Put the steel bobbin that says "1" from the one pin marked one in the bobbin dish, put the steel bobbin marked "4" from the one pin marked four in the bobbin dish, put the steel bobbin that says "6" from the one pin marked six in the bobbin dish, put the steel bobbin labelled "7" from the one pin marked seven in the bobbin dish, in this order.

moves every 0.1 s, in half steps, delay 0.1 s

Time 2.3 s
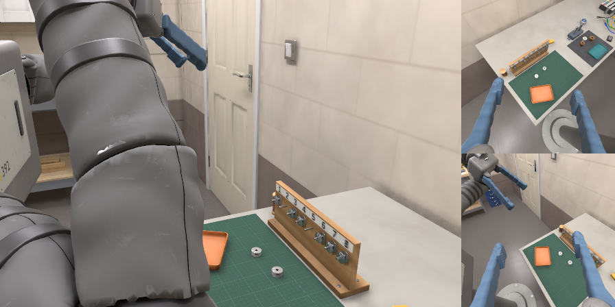C520 R471519402514550586599490490124e487546294 L464530468564573475457507410124e409539544

hold
L507498504498498496500
L519494512494496491497
L540488523490492482500
L563480536484488473500
L580484546479484465500e464584496
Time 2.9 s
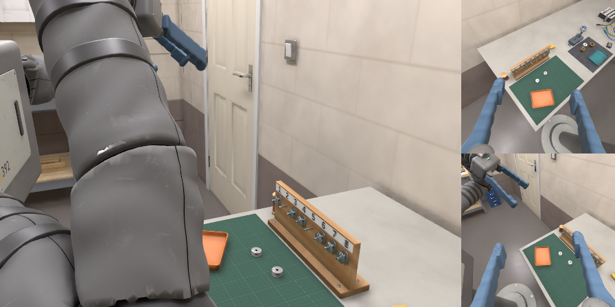C520 R471519402514550586599490490124e487546294 L468528470568568474460506409121e407541544

L586492555475484460496e463612488
L587508561474484459500e462638473
L586522562474484459500e464656456
L583544560473482461500e465678432
L579566555471484460495
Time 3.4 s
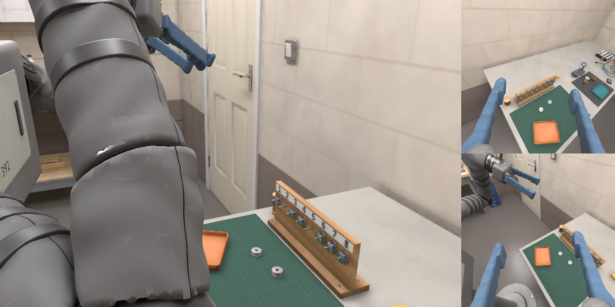C520 R471519402514550586599490490124e487546294 L485529480585543471469498405117e400563541

L567588543470484462500
L553606529470484462500
L537614509469484463500
L522616492467486462495
L507610474466488464500
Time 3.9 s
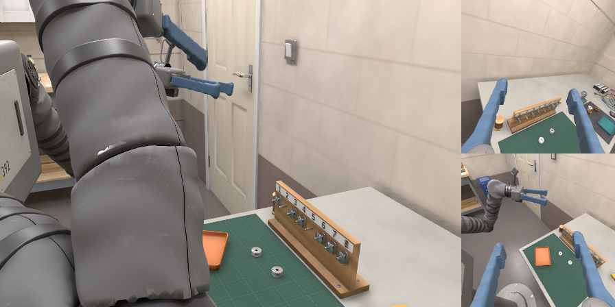C520 R471519402514550586599490490124e487546294 L498547486595513473475484404108e390603515

L492598461465490466497e405600263
L481578452462490466500e410564281
L474556448461492468497e417534304
L473536449460492470500
L474524455458494473497
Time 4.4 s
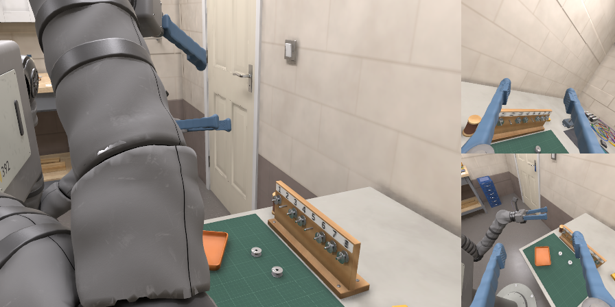C520 R471519402514550586599490490124e487546294 L495564478597484479475465410101e371623471

L481520464456496476500
L488522474455498478496
L500528481454498482500
L510536488451498487496
L520546494450498492500e501490439
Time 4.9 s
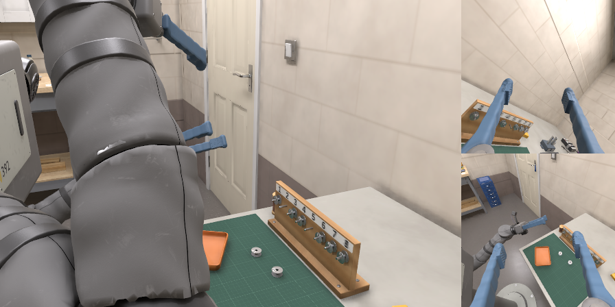C520 R471519402514550586599490490124e487546294 L492569471593465490470443423091e361623446

L528554497451498499497e499494468
L532562502452496505500e498496484
L536566504452496512500e501498491
L529554502461496513500e494502517
L518534502e484506554
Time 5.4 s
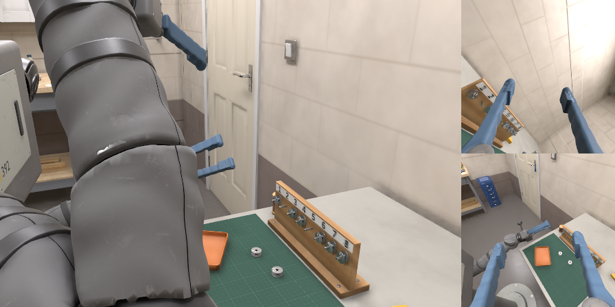C520 R471519402514550586599490490124e487546294 L498580471594465505473420447087e361621438

Le475506586
Le475504598
Le480502590
Le487500568
hold
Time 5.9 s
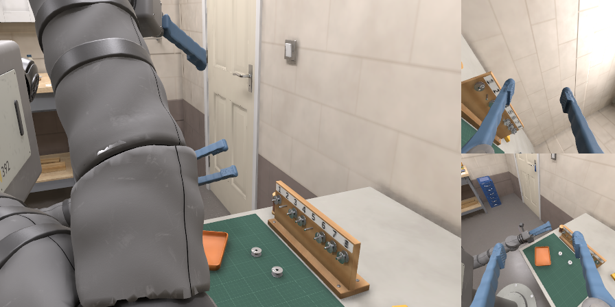C520 R471519402514550586599490490124e487546294 L500583471595469508476415452087e358622452

L503504499497500501496e497498541
L513520501486496507500e502496578
L524540503473494516493e512494603
L533560504465490525500
L536568504463488531497
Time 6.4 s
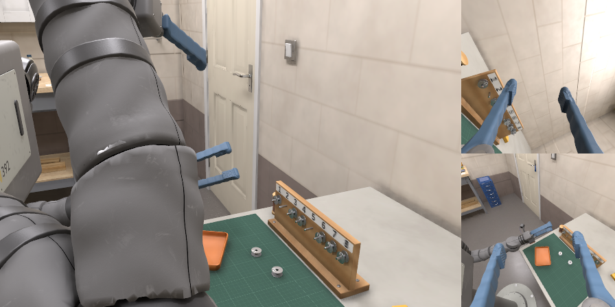C520 R471519402514550586599490490124e487546294 L502586472596473513480411459080e358622465

L534568503464486534500
L531566503466486535497
L529564502467484536500
L529562502469482537497
L529560502471480538500
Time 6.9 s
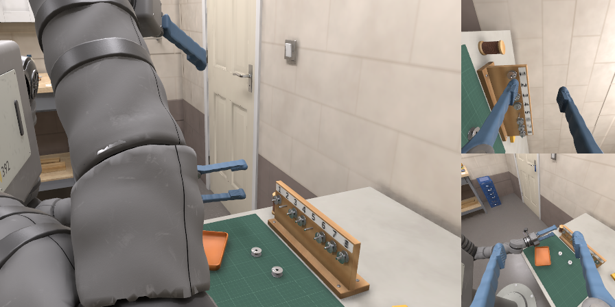C520 R471519402514550586599490490124e487546294 L509599473597500526505402482071e366623472

L528556501473480535500
L523546501478482531500
L516534501485486524500
L509520501490490515500
hold
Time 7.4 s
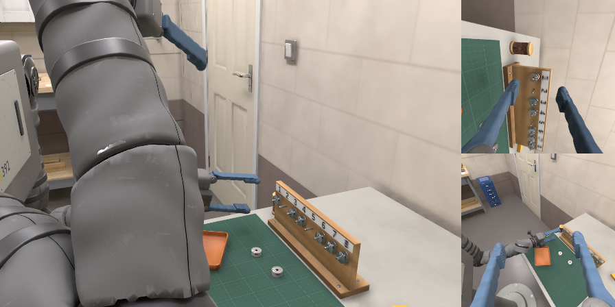C520 R471519402514550586599490490124e487546294 L514609473590525535527404499071e378625462

hold
hold
L502502501500500500494
L508506503503500495500
L517512506504500491480
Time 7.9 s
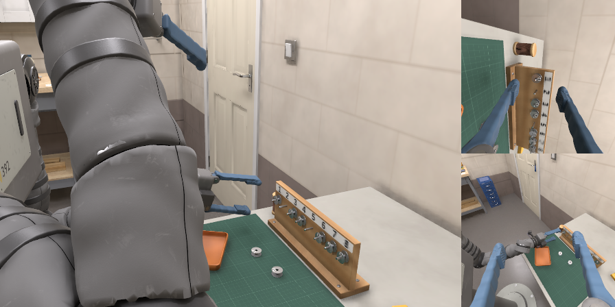C520 R471519402514550586599490490124e487546294 L514610473589528537529404501071e380625459

L532522513507500481500
L547530519510500473489
L560530525513500468500
L569526525513502468497
L564516522512502474500
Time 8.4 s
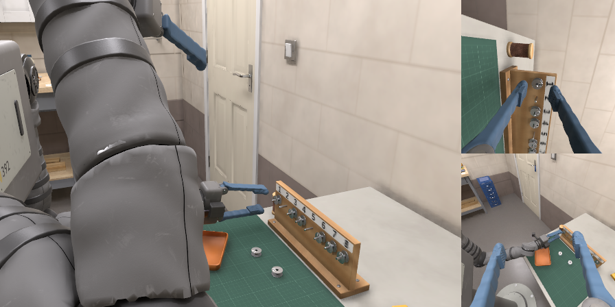C520 R471519402514550586599490490124e487546294 L522615477592511539514401495038e381625460

L553510517509502482500
L533504512
hold
hold
hold
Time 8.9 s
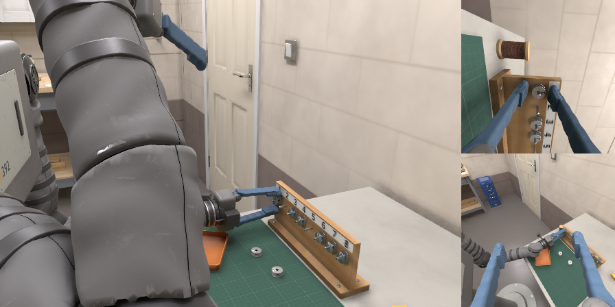C520 R471519402514550586599490490124e487546294 L531616480592500538504401490038e387625458

hold
L500498500500500500481
hold
hold
L500500500
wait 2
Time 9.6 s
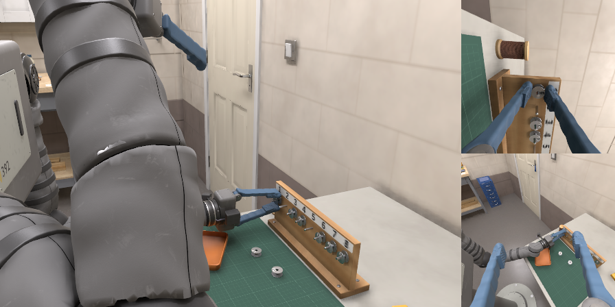C520 R471519402514550586599490490124e487546294 L531616480593500538504401490024e387625458

L500502500500500500494
hold
hold
hold
L484502492
L465502484
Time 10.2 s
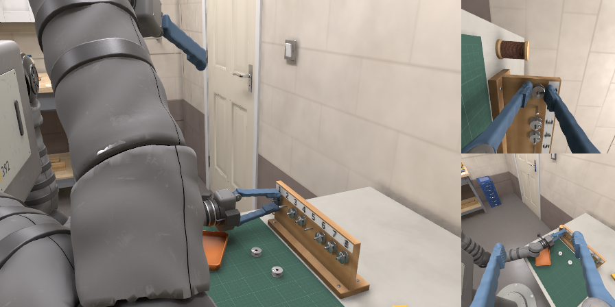C520 R471519402514550586599490490124e487546294 L531616480593500538504401490023e387625458

L442502472501504506500
L429500462505508510500
L433500457510514518500
L444496457516520527500
L454500456518524535500
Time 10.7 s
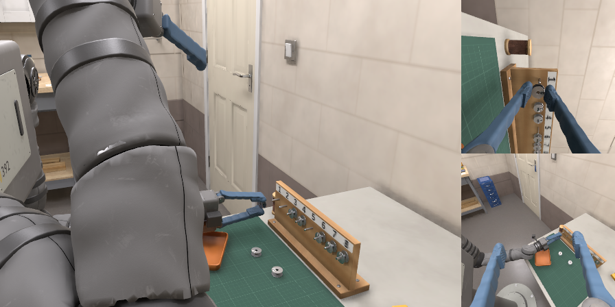C520 R471519402514550586599490490124e487546294 L519616474594505534510401487023e377625460

L458502454520526539500
L459502452519528541500
L459502452519528541500
L459502452521528542500
L458502451521528542500
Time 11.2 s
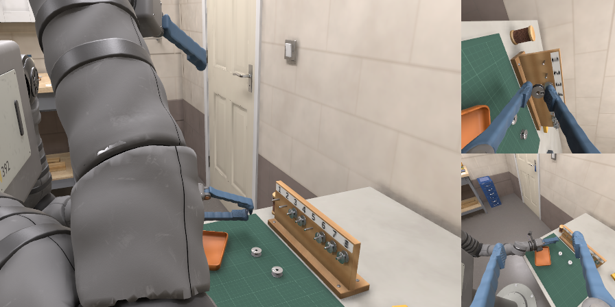C520 R471519402514550586599490490124e487546294 L511616465594527519532410470023e373622478

L458500454521528542500
L457500456518528542500
L457500456518528542500
L457500456519528541500
L457500456519528541500
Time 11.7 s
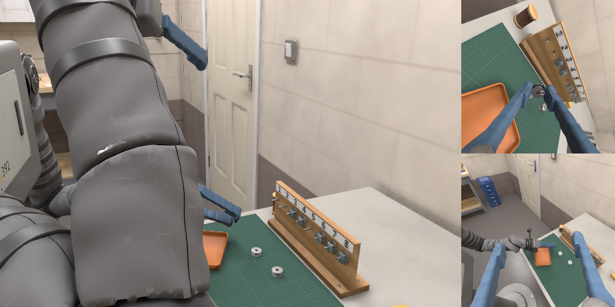C520 R471519402514550586599490490124e487546294 L502616456586551508547427451023e379620486

L457500456521528542500
L457500456521528542500
L458500459521528542500
L462512463519526541500
L467526469519526541500
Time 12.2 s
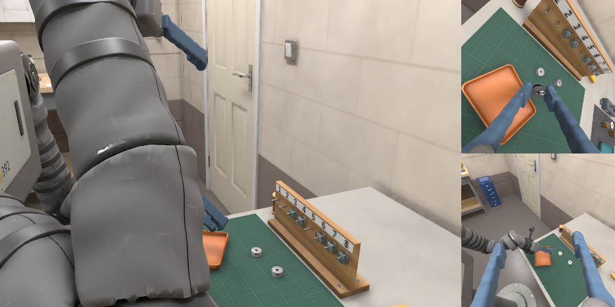C520 R471519402514550586599490490124e487546294 L493617447570572501553450432023e389622480

L478538479516522534500
L485542486513516528500
L493532493508510517500
hold
hold
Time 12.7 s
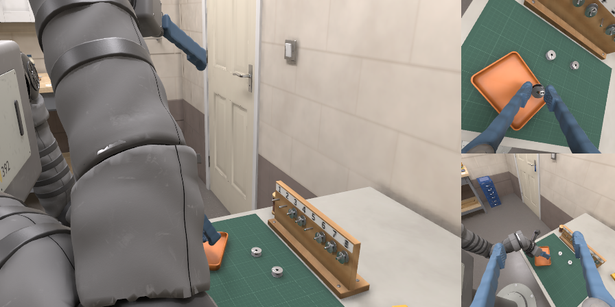C520 R471519402514550586599490490124e487546294 L489624444554584501552468421023e396623471

hold
hold
L500516500503504507500
L497530501506508513500
L497544501508510517500
L496544500508512517500
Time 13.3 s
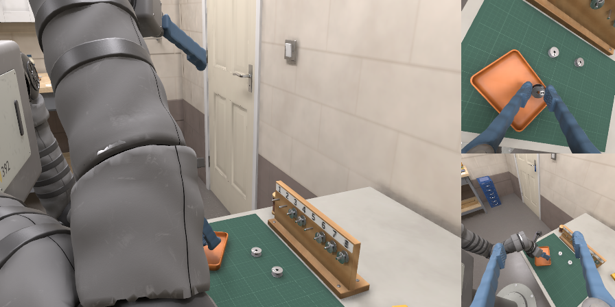C520 R471519402514550586599490490124e487546294 L488627444550587501551472419023e397623470

L496536500
L497522501503504507510
L500512500
hold
hold
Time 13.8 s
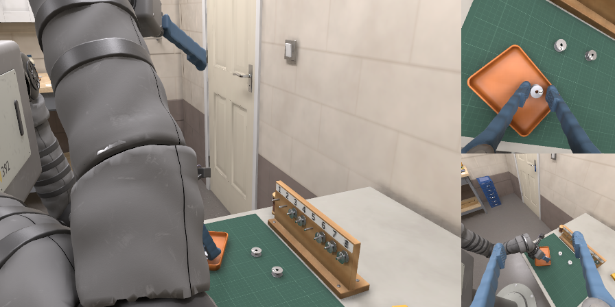C520 R471519402514550586599490490124e487546294 L488632443544590502549478416033e397622471

hold
hold
L500482500498498496500
L501460503495494490500
L505434503490488479500
L512420503487480472500
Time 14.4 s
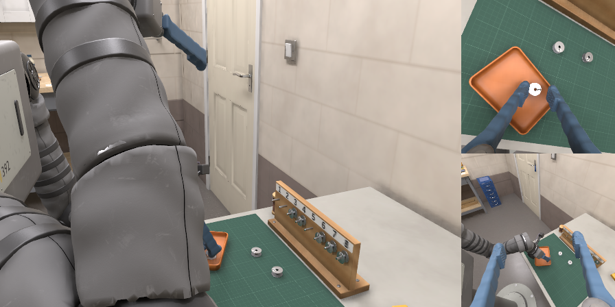C520 R471519402514550586599490490124e487546294 L488629444547588502550475417033e398622471

L526432505484476466500
L538454503483476463500
L549476505482476462500
L553488506482476462503
L554492504482476462500
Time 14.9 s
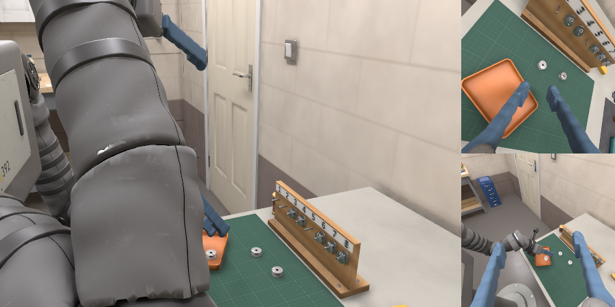C520 R471519402514550586599490490124e487546294 L495618444566575501554454430033e396622475

L554494504483476460504
L556494502481476459500
L556494505481476459505
L554494504481476459500
L553494506483476460500
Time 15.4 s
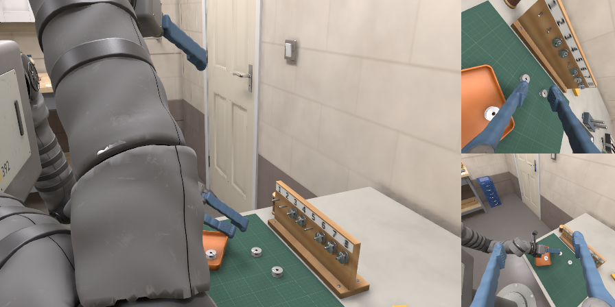C520 R471519402514550586599490490124e487546294 L506617445583556506550431447038e391621481

L554494504483476460500
L554494504483476460500
L554494504482476462500
L552494505482476462503
L552494505482474462500
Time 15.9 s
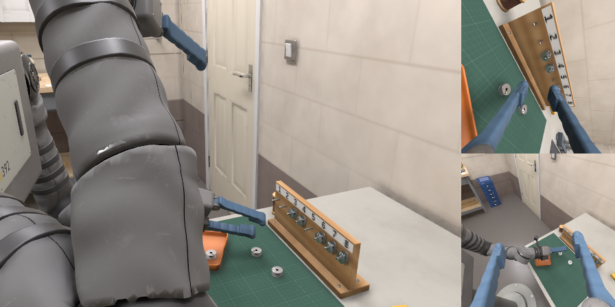C520 R471519402514550586599490490124e487546294 L517616446593534515537414465038e389622477

L552496505483474460500
L557498508483474460500
L559500512483476463500
L557502515485482469500
L548504514489486476500
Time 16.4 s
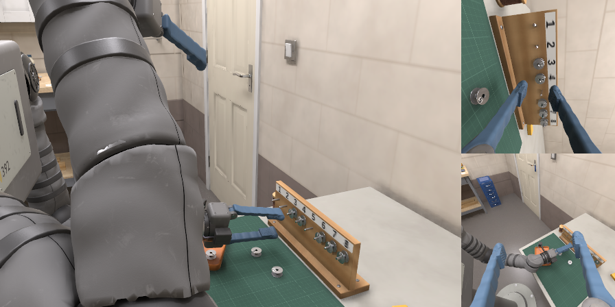C520 R471519402514550586599490490124e487546294 L529615448595512529518403482041e391624464

L531504511494492484500
hold
hold
hold
hold
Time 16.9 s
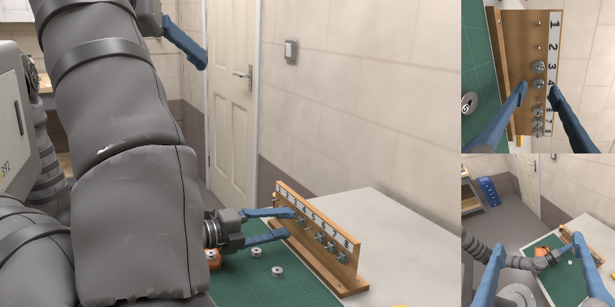C520 R471519402514550586599490490124e487546294 L534616450594505534510401487041e396624459

L516500505498498496500
L532500513497496493496
L544500516494494491500
L546502518494492491500
L533500512495494492500
L519502507
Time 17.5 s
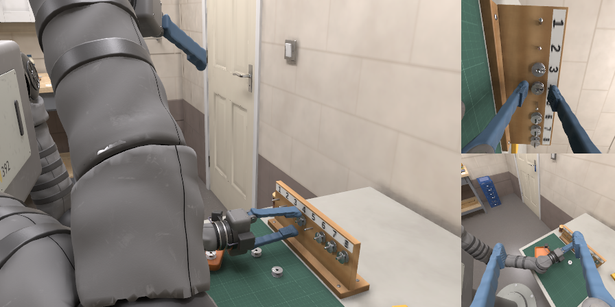C520 R471519402514550586599490490124e487546294 L539616452593502536506401490037e401623458

hold
hold
hold
L500500500500500500481
hold
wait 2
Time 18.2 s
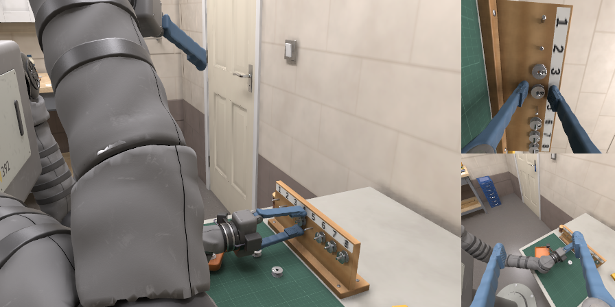C520 R471519402514550586599490490124e487546294 L542616453593500538504401490037e403622457

hold
hold
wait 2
L483500494
L464500486
L440500478501504506500
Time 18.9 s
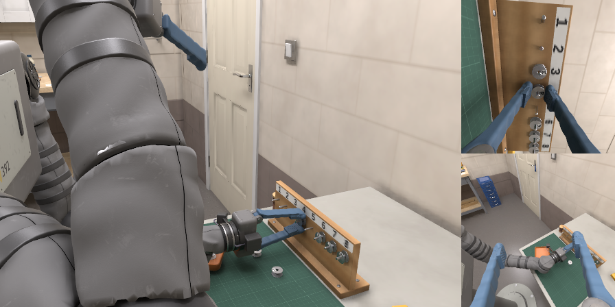C520 R471519402514550586599490490124e487546294 L541616452593500538504401490023e403622457

L427500477505506510500
L426500486510514521500
L436500497515520529500
L443500504518524535500
L446500506518526538500
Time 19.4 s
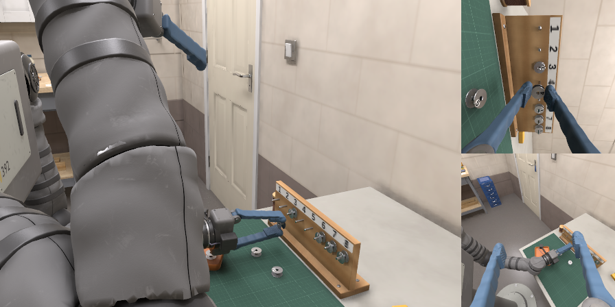C520 R471519402514550586599490490124e487546294 L528616449594507532513402485023e391625460

L446500506520526539500
L446500506519528541500
L446500506519528541500
L446500506519528541500
L445500508521528542500
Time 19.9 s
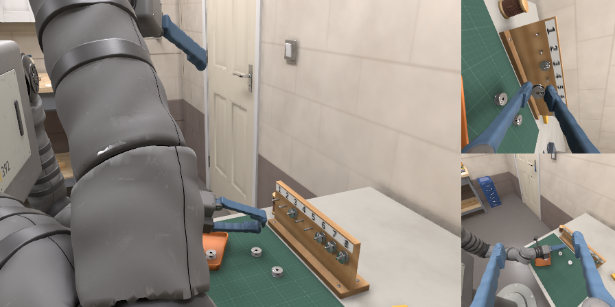C520 R471519402514550586599490490124e487546294 L517616451594530517534411468023e385623476

L444500509521528542500
L444502509521526542500
L444502509519526541500
L444500509519526541500
L443500511519526541500
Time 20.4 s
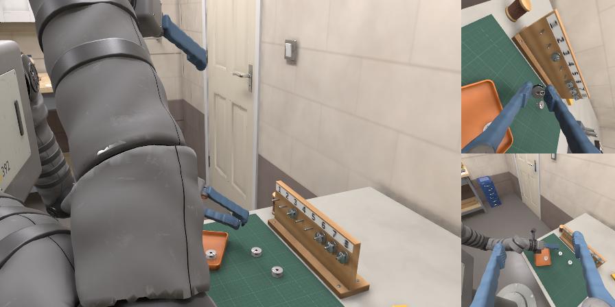C520 R471519402514550586599490490124e487546294 L506616453585553506548429448023e387620487

L445500512519526541500
L445502512521526542500
L450514511521526542500
L457526511519524541500
L471540508516520534500
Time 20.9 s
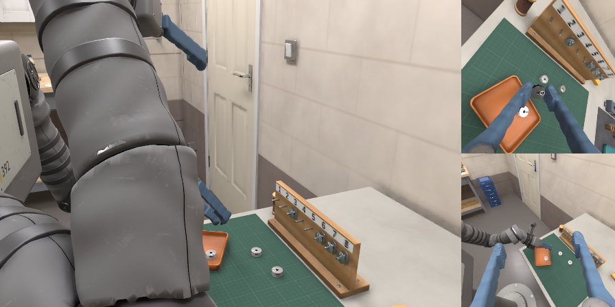C520 R471519402514550586599490490124e487546294 L494617455568574500553452430023e393618490

L482544505513514528500
L492534502508510517500
hold
hold
hold
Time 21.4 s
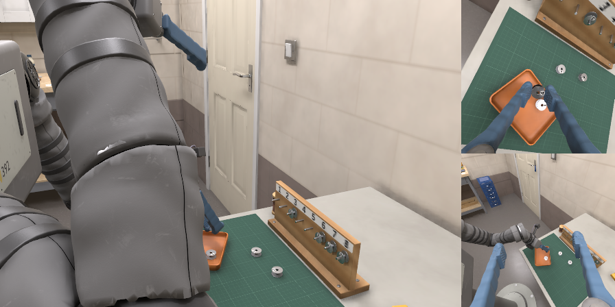C520 R471519402514550586599490490124e487546294 L490623456554584501552468421023e397617491

hold
L499516502503502507500
L499530502506506513500
L499544502508510517500
L497544501508512517500
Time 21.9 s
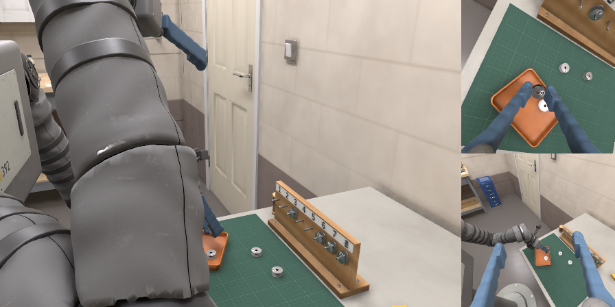C520 R471519402514550586599490490124e487546294 L490626456550587501552472419023e398617491

L497536501506510513500
L497522501503506507510
L500512500
hold
hold
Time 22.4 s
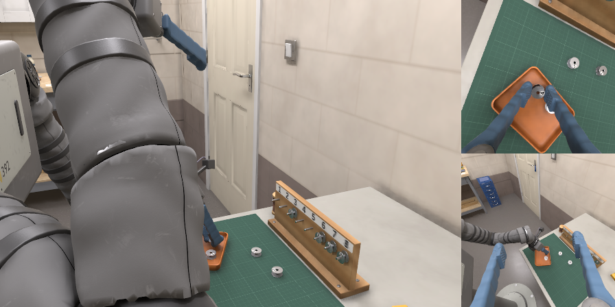C520 R471519402514550586599490490124e487546294 L490632456544590502549478416030e399616492

hold
hold
L498500503
L497496505
L497480505498496496500
L500460504495492490500e497504493
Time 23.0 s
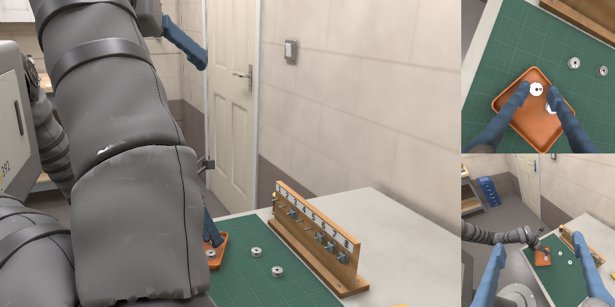C520 R471519402514550586599490490124e487546294 L490632456544590502549478416034e399616492

L507436500491486480500e498506489
L516422494487482472500e498508484
L532432483484478466500
L545454474481476464500
L557476467482474462500
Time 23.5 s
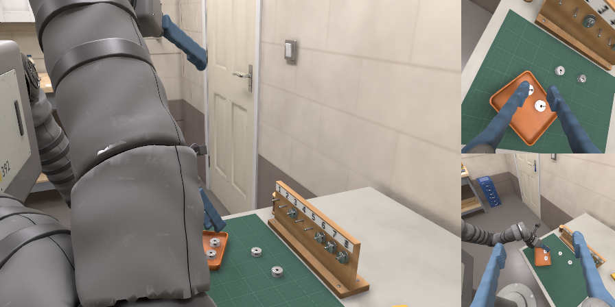C520 R471519402514550586599490490124e487546294 L492621456556583501553465423034e398617490

L560486465482474462503
L563492462483476460500
L564494463483476460500
L564494463483476460500
L563494462483476460505
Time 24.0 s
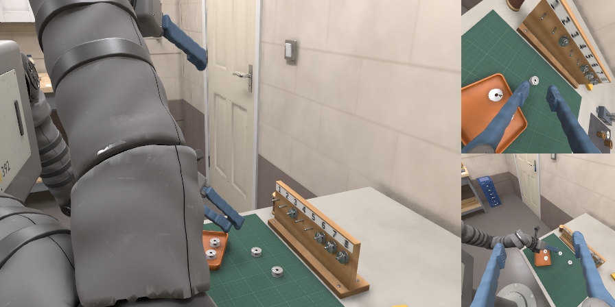C520 R471519402514550586599490490124e487546294 L504617449575566503554442438034e396619486

L564494460483476460500
L563494462483476460500
L563494462481476459500
L561494461481476459500
L561494461483476460500
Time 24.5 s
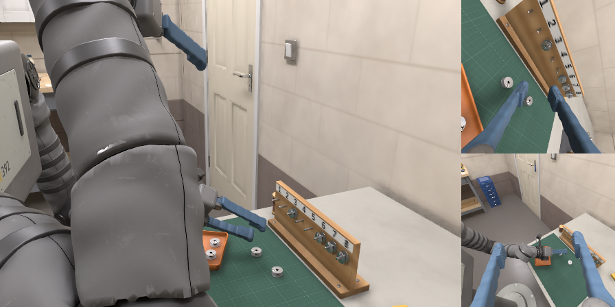C520 R471519402514550586599490490124e487546294 L517616441588545510545422456039e396622477

L561494461483476460503
L561494461482476462500
L562496463482476462500
L564498470482476462500
L566500478483476463500
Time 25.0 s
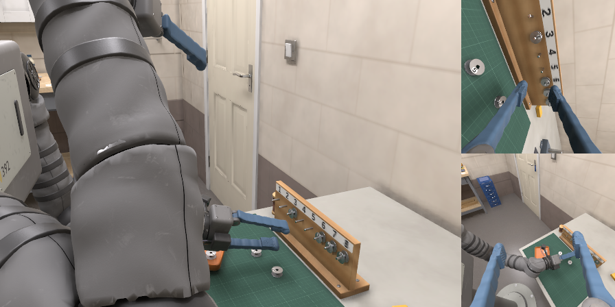C520 R471519402514550586599490490124e487546294 L529615434595523522528408474042e399623462

L561502490486480467500
L550504499490486475500
L533504504494492484500
hold
hold
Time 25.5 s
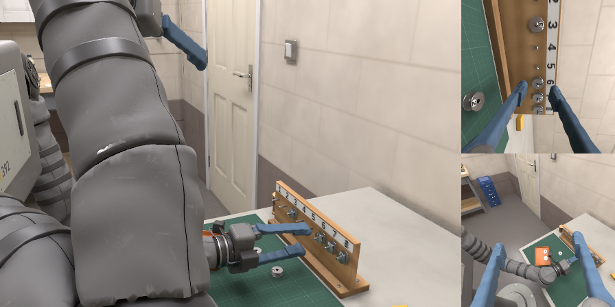C520 R471519402514550586599490490124e487546294 L540615431594506533511402486042e407621451

hold
hold
L517502506498498496500
L533502512497494493496
L547502516495492490500
L545502515495492490500
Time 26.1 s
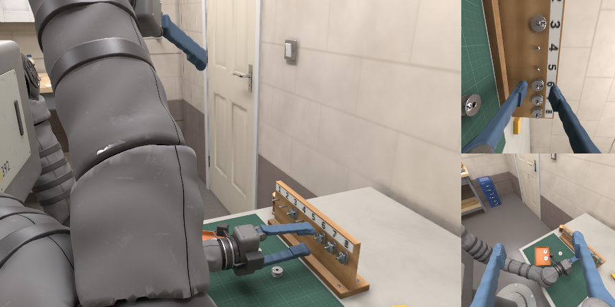C520 R471519402514550586599490490124e487546294 L543616432594504534508401488042e409620451

L533502512
hold
L507500504498500499500
hold
hold
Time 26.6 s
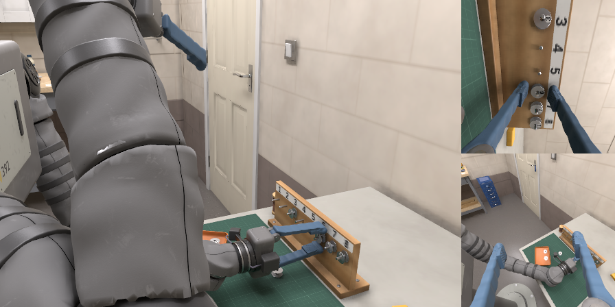C520 R471519402514550586599490490124e487546294 L549616434593500538504401490038e415618449

hold
L500500500500500500481
hold
hold
hold
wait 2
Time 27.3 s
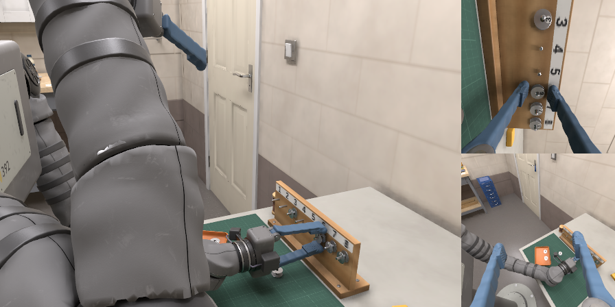C520 R471519402514550586599490490124e487546294 L549616435593500538504401490029e415618449

hold
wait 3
L484500492
L465500484
L438500479501502506500
L421500482505506510500
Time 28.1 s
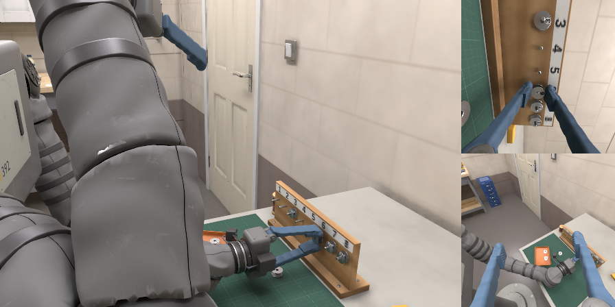C520 R471519402514550586599490490124e487546294 L546616433593500537504401491023e413619449

L416500498510512521500
L418500516515520529500
L423500527518524535500
L425500532518526538500e439510584
L424500530520526539500e449502586
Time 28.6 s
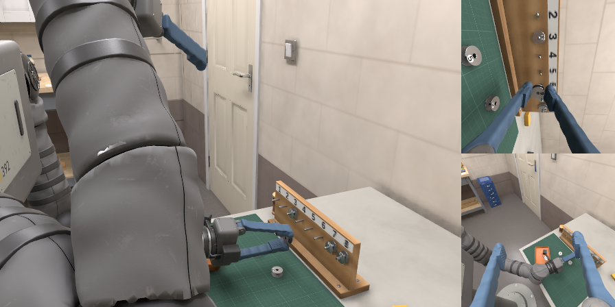C520 R471519402514550586599490490124e487546294 L530616435595514528520404481023e398624456

L423500531520526539500
L423500531520528539500
L423500531519528541500
L423502531519528541500
L423502531521526542500
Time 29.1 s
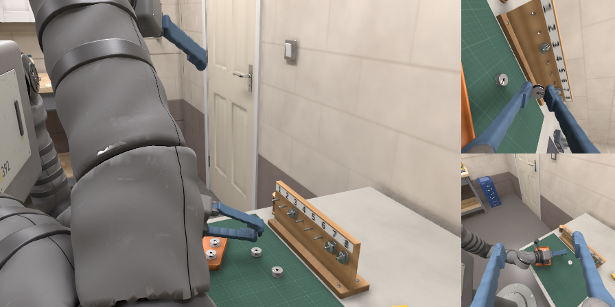C520 R471519402514550586599490490124e487546294 L514616441592537513539416462023e389623473

L422502533521526542500
L423500534521526542500
L422500536521526542500
L422500536521526542500
L422500536521526542500
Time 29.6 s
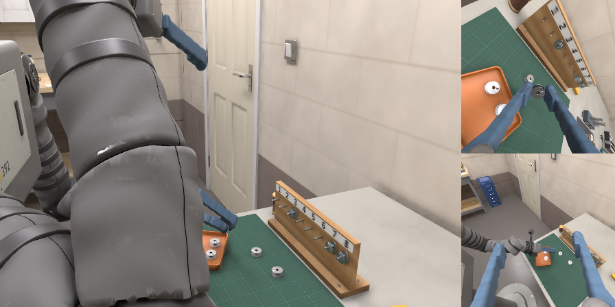C520 R471519402514550586599490490124e487546294 L498616448580560504551435443023e386621484

L422502536519526541500
L431514534519526541500
L440528530519524541500
L459540523517520537500
L474544514513516528500
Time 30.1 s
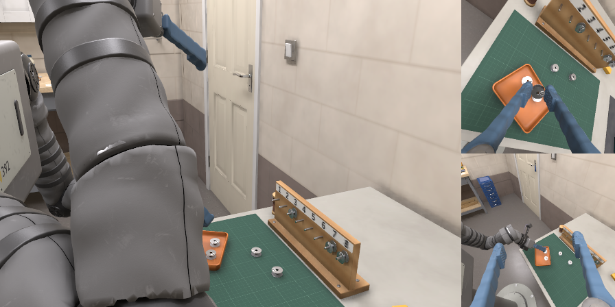C520 R471519402514550586599490490124e487546294 L484618454562579500553459426023e387619487

L488534507508510517500
L496520502503504509500
hold
hold
hold
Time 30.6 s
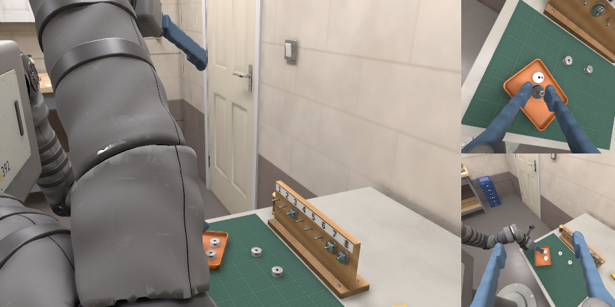C520 R471519402514550586599490490124e487546294 L482624456553585500552468421023e389619488

L499516502503504507500
L499532502507508512500
L497544501508512517500
L498544499510512518500e512500496
L498536499
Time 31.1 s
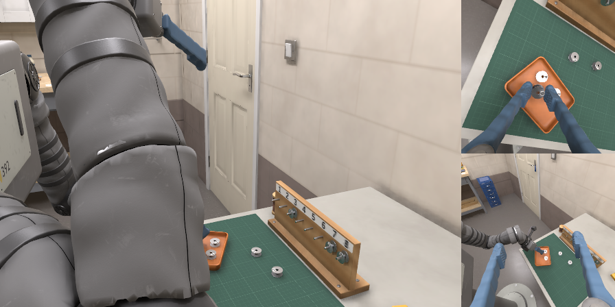C520 R471519402514550586599490490124e487546294 L481628456548588501551474418023e390619488

L498522499505504508510
L498512499
hold
hold
hold
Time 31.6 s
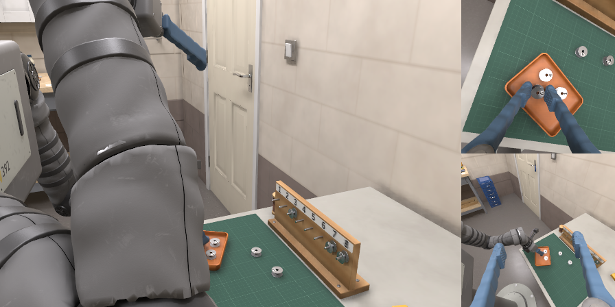C520 R471519402514550586599490490124e487546294 L481632456544590502549478416031e391619488

hold
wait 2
L502480501496498495500
L502460501495494490500
L508434498490486479500
L519420493487480472500e502506482
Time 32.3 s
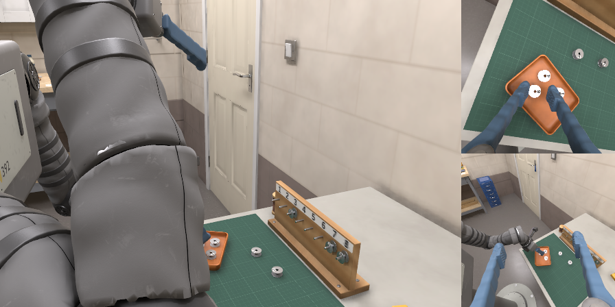C520 R471519402514550586599490490124e487546294 L481629456547588502550475417033e391619488

L539432480484478466500e501506479
L557454467483476463503
L569476459482476462503
L577486454482476462500
L579490451483476460500
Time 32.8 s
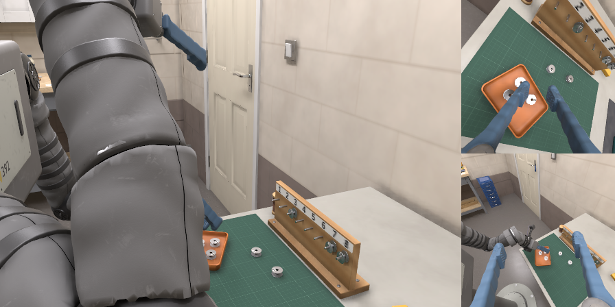C520 R471519402514550586599490490124e487546294 L491618451565576501555454430033e392620484

L580492449483476460504
L580494449481476459500
L582494450481476459500
L582494450481476459500
L579494451483474460500
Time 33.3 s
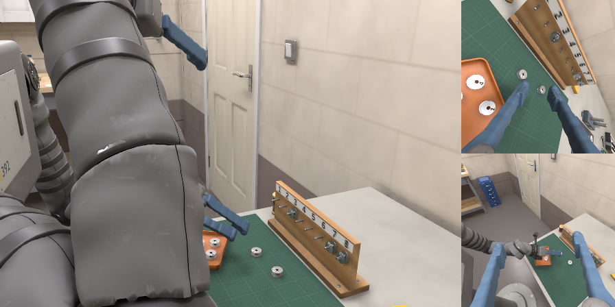C520 R471519402514550586599490490124e487546294 L507617441582557506550432447037e393621479

L579494451483474460503
L577496450483476460500
L577496450483476460500
L577494450483476460500
L577494450483476460500
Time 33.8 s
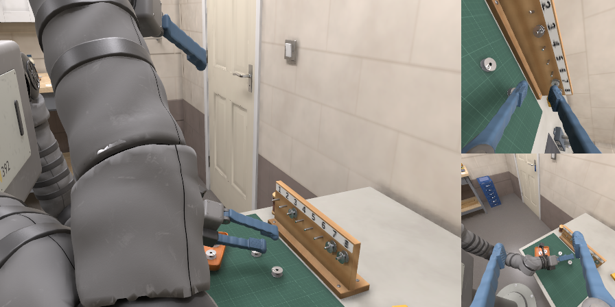C520 R471519402514550586599490490124e487546294 L523616431592535516538414465040e398623467

L579494451483476460500
L579498458483476460500
L580500468482478462500
L570502483485482469500
L557504496489486476500e555480478
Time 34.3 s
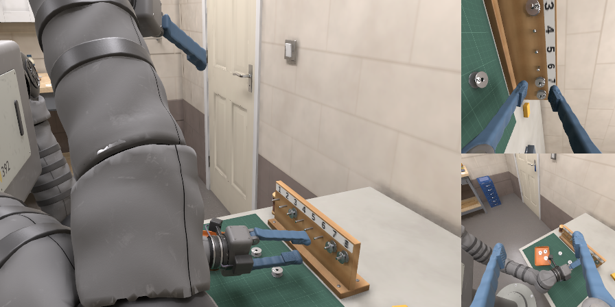C520 R471519402514550586599490490124e487546294 L539615422595512529518403482040e407621450

L536506504493492486500
L518504505
hold
hold
hold
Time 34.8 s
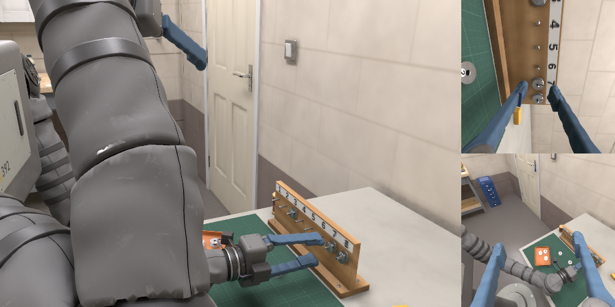C520 R471519402514550586599490490124e487546294 L545616423594505534510401487040e414618447

L516502505498498496500
L531502511498496492497e534486503
L544502516495494490500e548480503
L546502518495492490500e552476507
L533502512495494492500e542480508
L519500507e528486511
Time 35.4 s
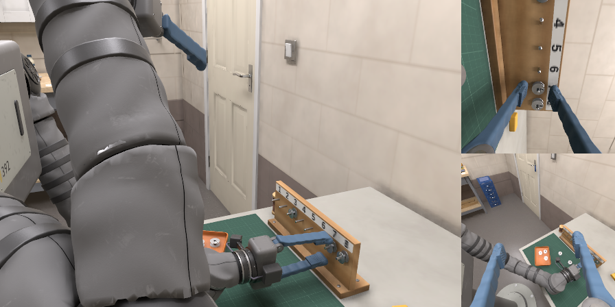C520 R471519402514550586599490490124e487546294 L551616425593502536506401489040e421616448

hold
hold
hold
hold
L500500500500500500482
hold
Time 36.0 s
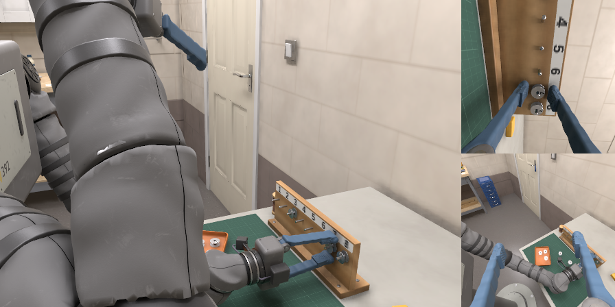C520 R471519402514550586599490490124e487546294 L553616425593500538504401490037e424614449

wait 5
L500500500500500500495
hold
hold
L483500494
L464500486
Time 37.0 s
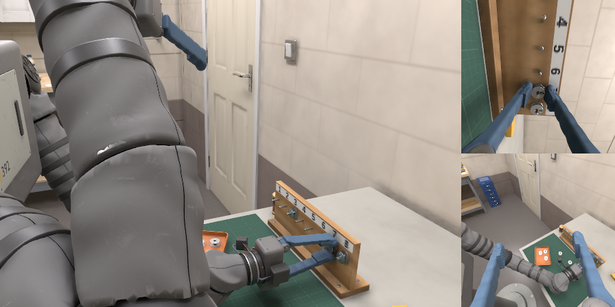C520 R471519402514550586599490490124e487546294 L553616425593500538504401491023e424614449

L436502481502504504500
L421502482506506509500
L414502497511512519500
L413500510515518529500e424530563
L416500524518524535500
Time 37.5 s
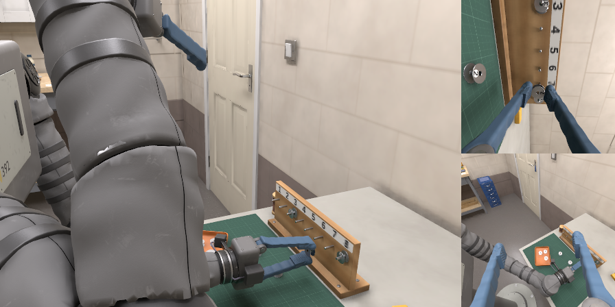C520 R471519402514550586599490490124e487546294 L539616423594506534511401487023e414619451

L416498527518526538500
L416498527520526539500
L416500527519526541500
L417500530521526542500
L417500530521528542500e463496564
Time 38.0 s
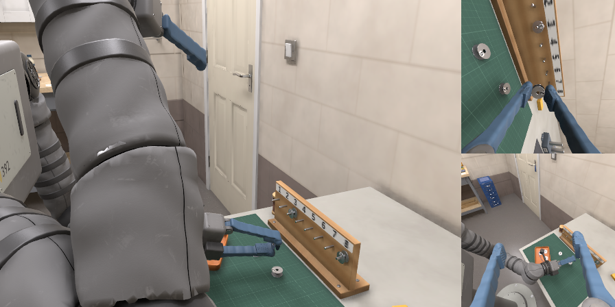C520 R471519402514550586599490490124e487546294 L522616429594527519532410470023e401622467

L417500530522528540500e468494560
L415500529519528541500e474492552
L415500529519526541500
L414500530519526541500
L414502530521526542500
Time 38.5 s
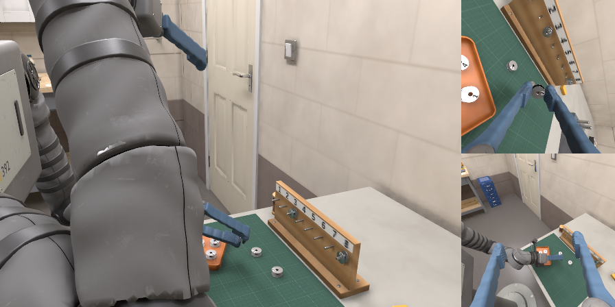C520 R471519402514550586599490490124e487546294 L505616435586551507547427451023e394621479

L414502530521526542500
L414500530521526542500
L416502531521526542500
L422514528521526542500
L433528526521526542500
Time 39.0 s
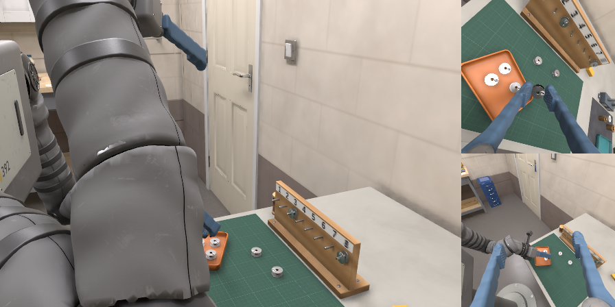C520 R471519402514550586599490490124e487546294 L488616441570572501553449432023e390621480

L455540518518522535500
L474544512513516528500
L487534506508510517500
hold
hold
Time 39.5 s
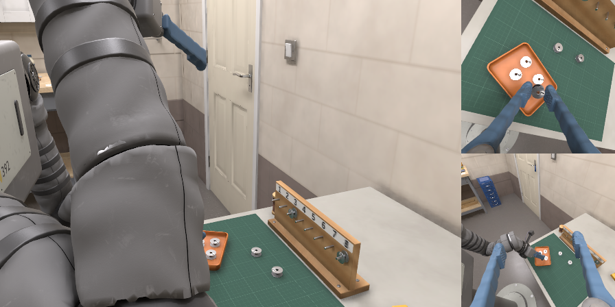C520 R471519402514550586599490490124e487546294 L480623444554584501552467421023e390622476

hold
hold
L500516500503504507500
L500532500507508512500
L498544499508510517500
L497546501508510517500
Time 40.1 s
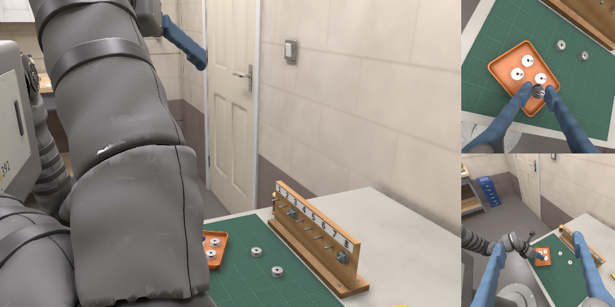C520 R471519402514550586599490490124e487546294 L480626444551586501551470419023e391622476

L498536499506508513500
L500522500505506508510
L500510500
hold
hold
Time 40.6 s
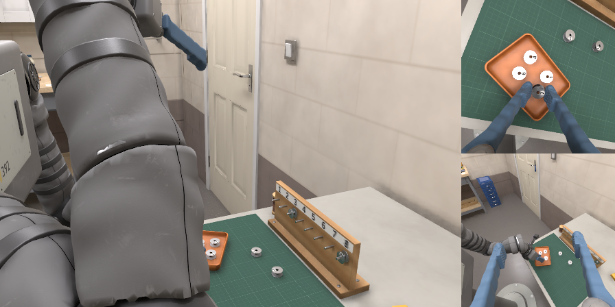C520 R471519402514550586599490490124e487546294 L480632444544590502549478416023e392622476

L500502500
hold
hold
hold
L499482502498496496500
L499462502495494492511
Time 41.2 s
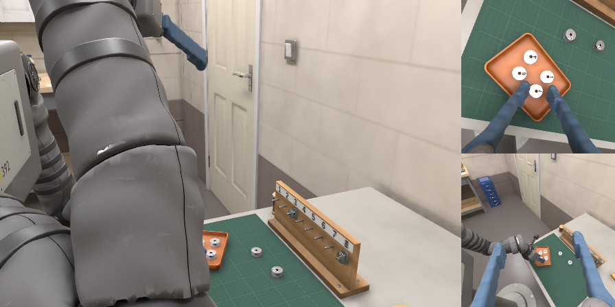C520 R471519402514550586599490490124e487546294 L480632444544590502549478416033e392622477

L505426503493490486500
L515400503490488482540e529508433
L529382502490486479540e551506409
L540382500490486479540e567498396
L540400500493486481530e567492407
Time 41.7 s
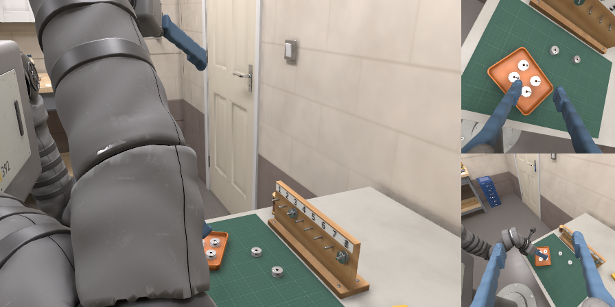C520 R471519402514550586599490490124e487546294 L482616445553585500552468421073e395623468

L535426501495490485500e554490428
L522456500e533492457
L512478500499496494500e517496480
Le506498494
hold
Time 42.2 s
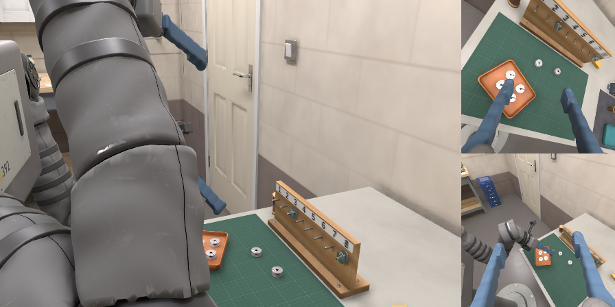C520 R471519402514550586599490490124e487546294 L488604444560580501553461425090e405622454

L500498500500500500500
hold
hold
hold
hold
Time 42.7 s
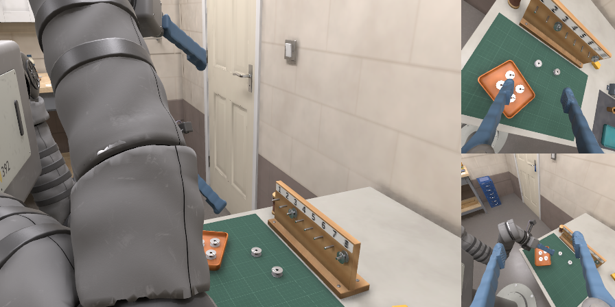C520 R471519402514550586599490490124e487546294 L488603444560580501553461425090e405622453

hold
hold
hold
hold
hold
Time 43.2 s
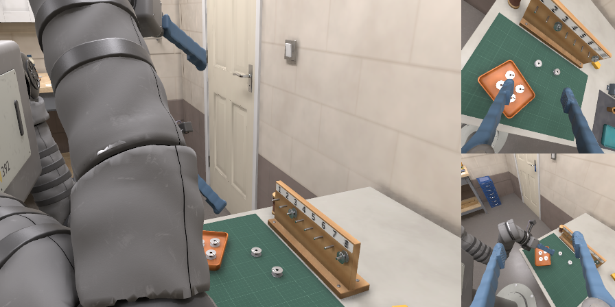C520 R471519402514550586599490490124e487546294 L488603444560580501553461425090e405622453

hold
hold
hold
hold
hold
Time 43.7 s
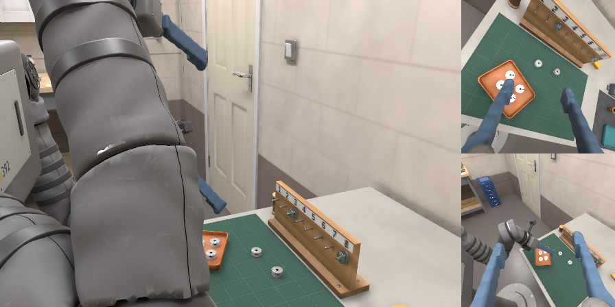C520 R471519402514550586599490490124e487546294 L488603444560580501553461425090e405622453

done
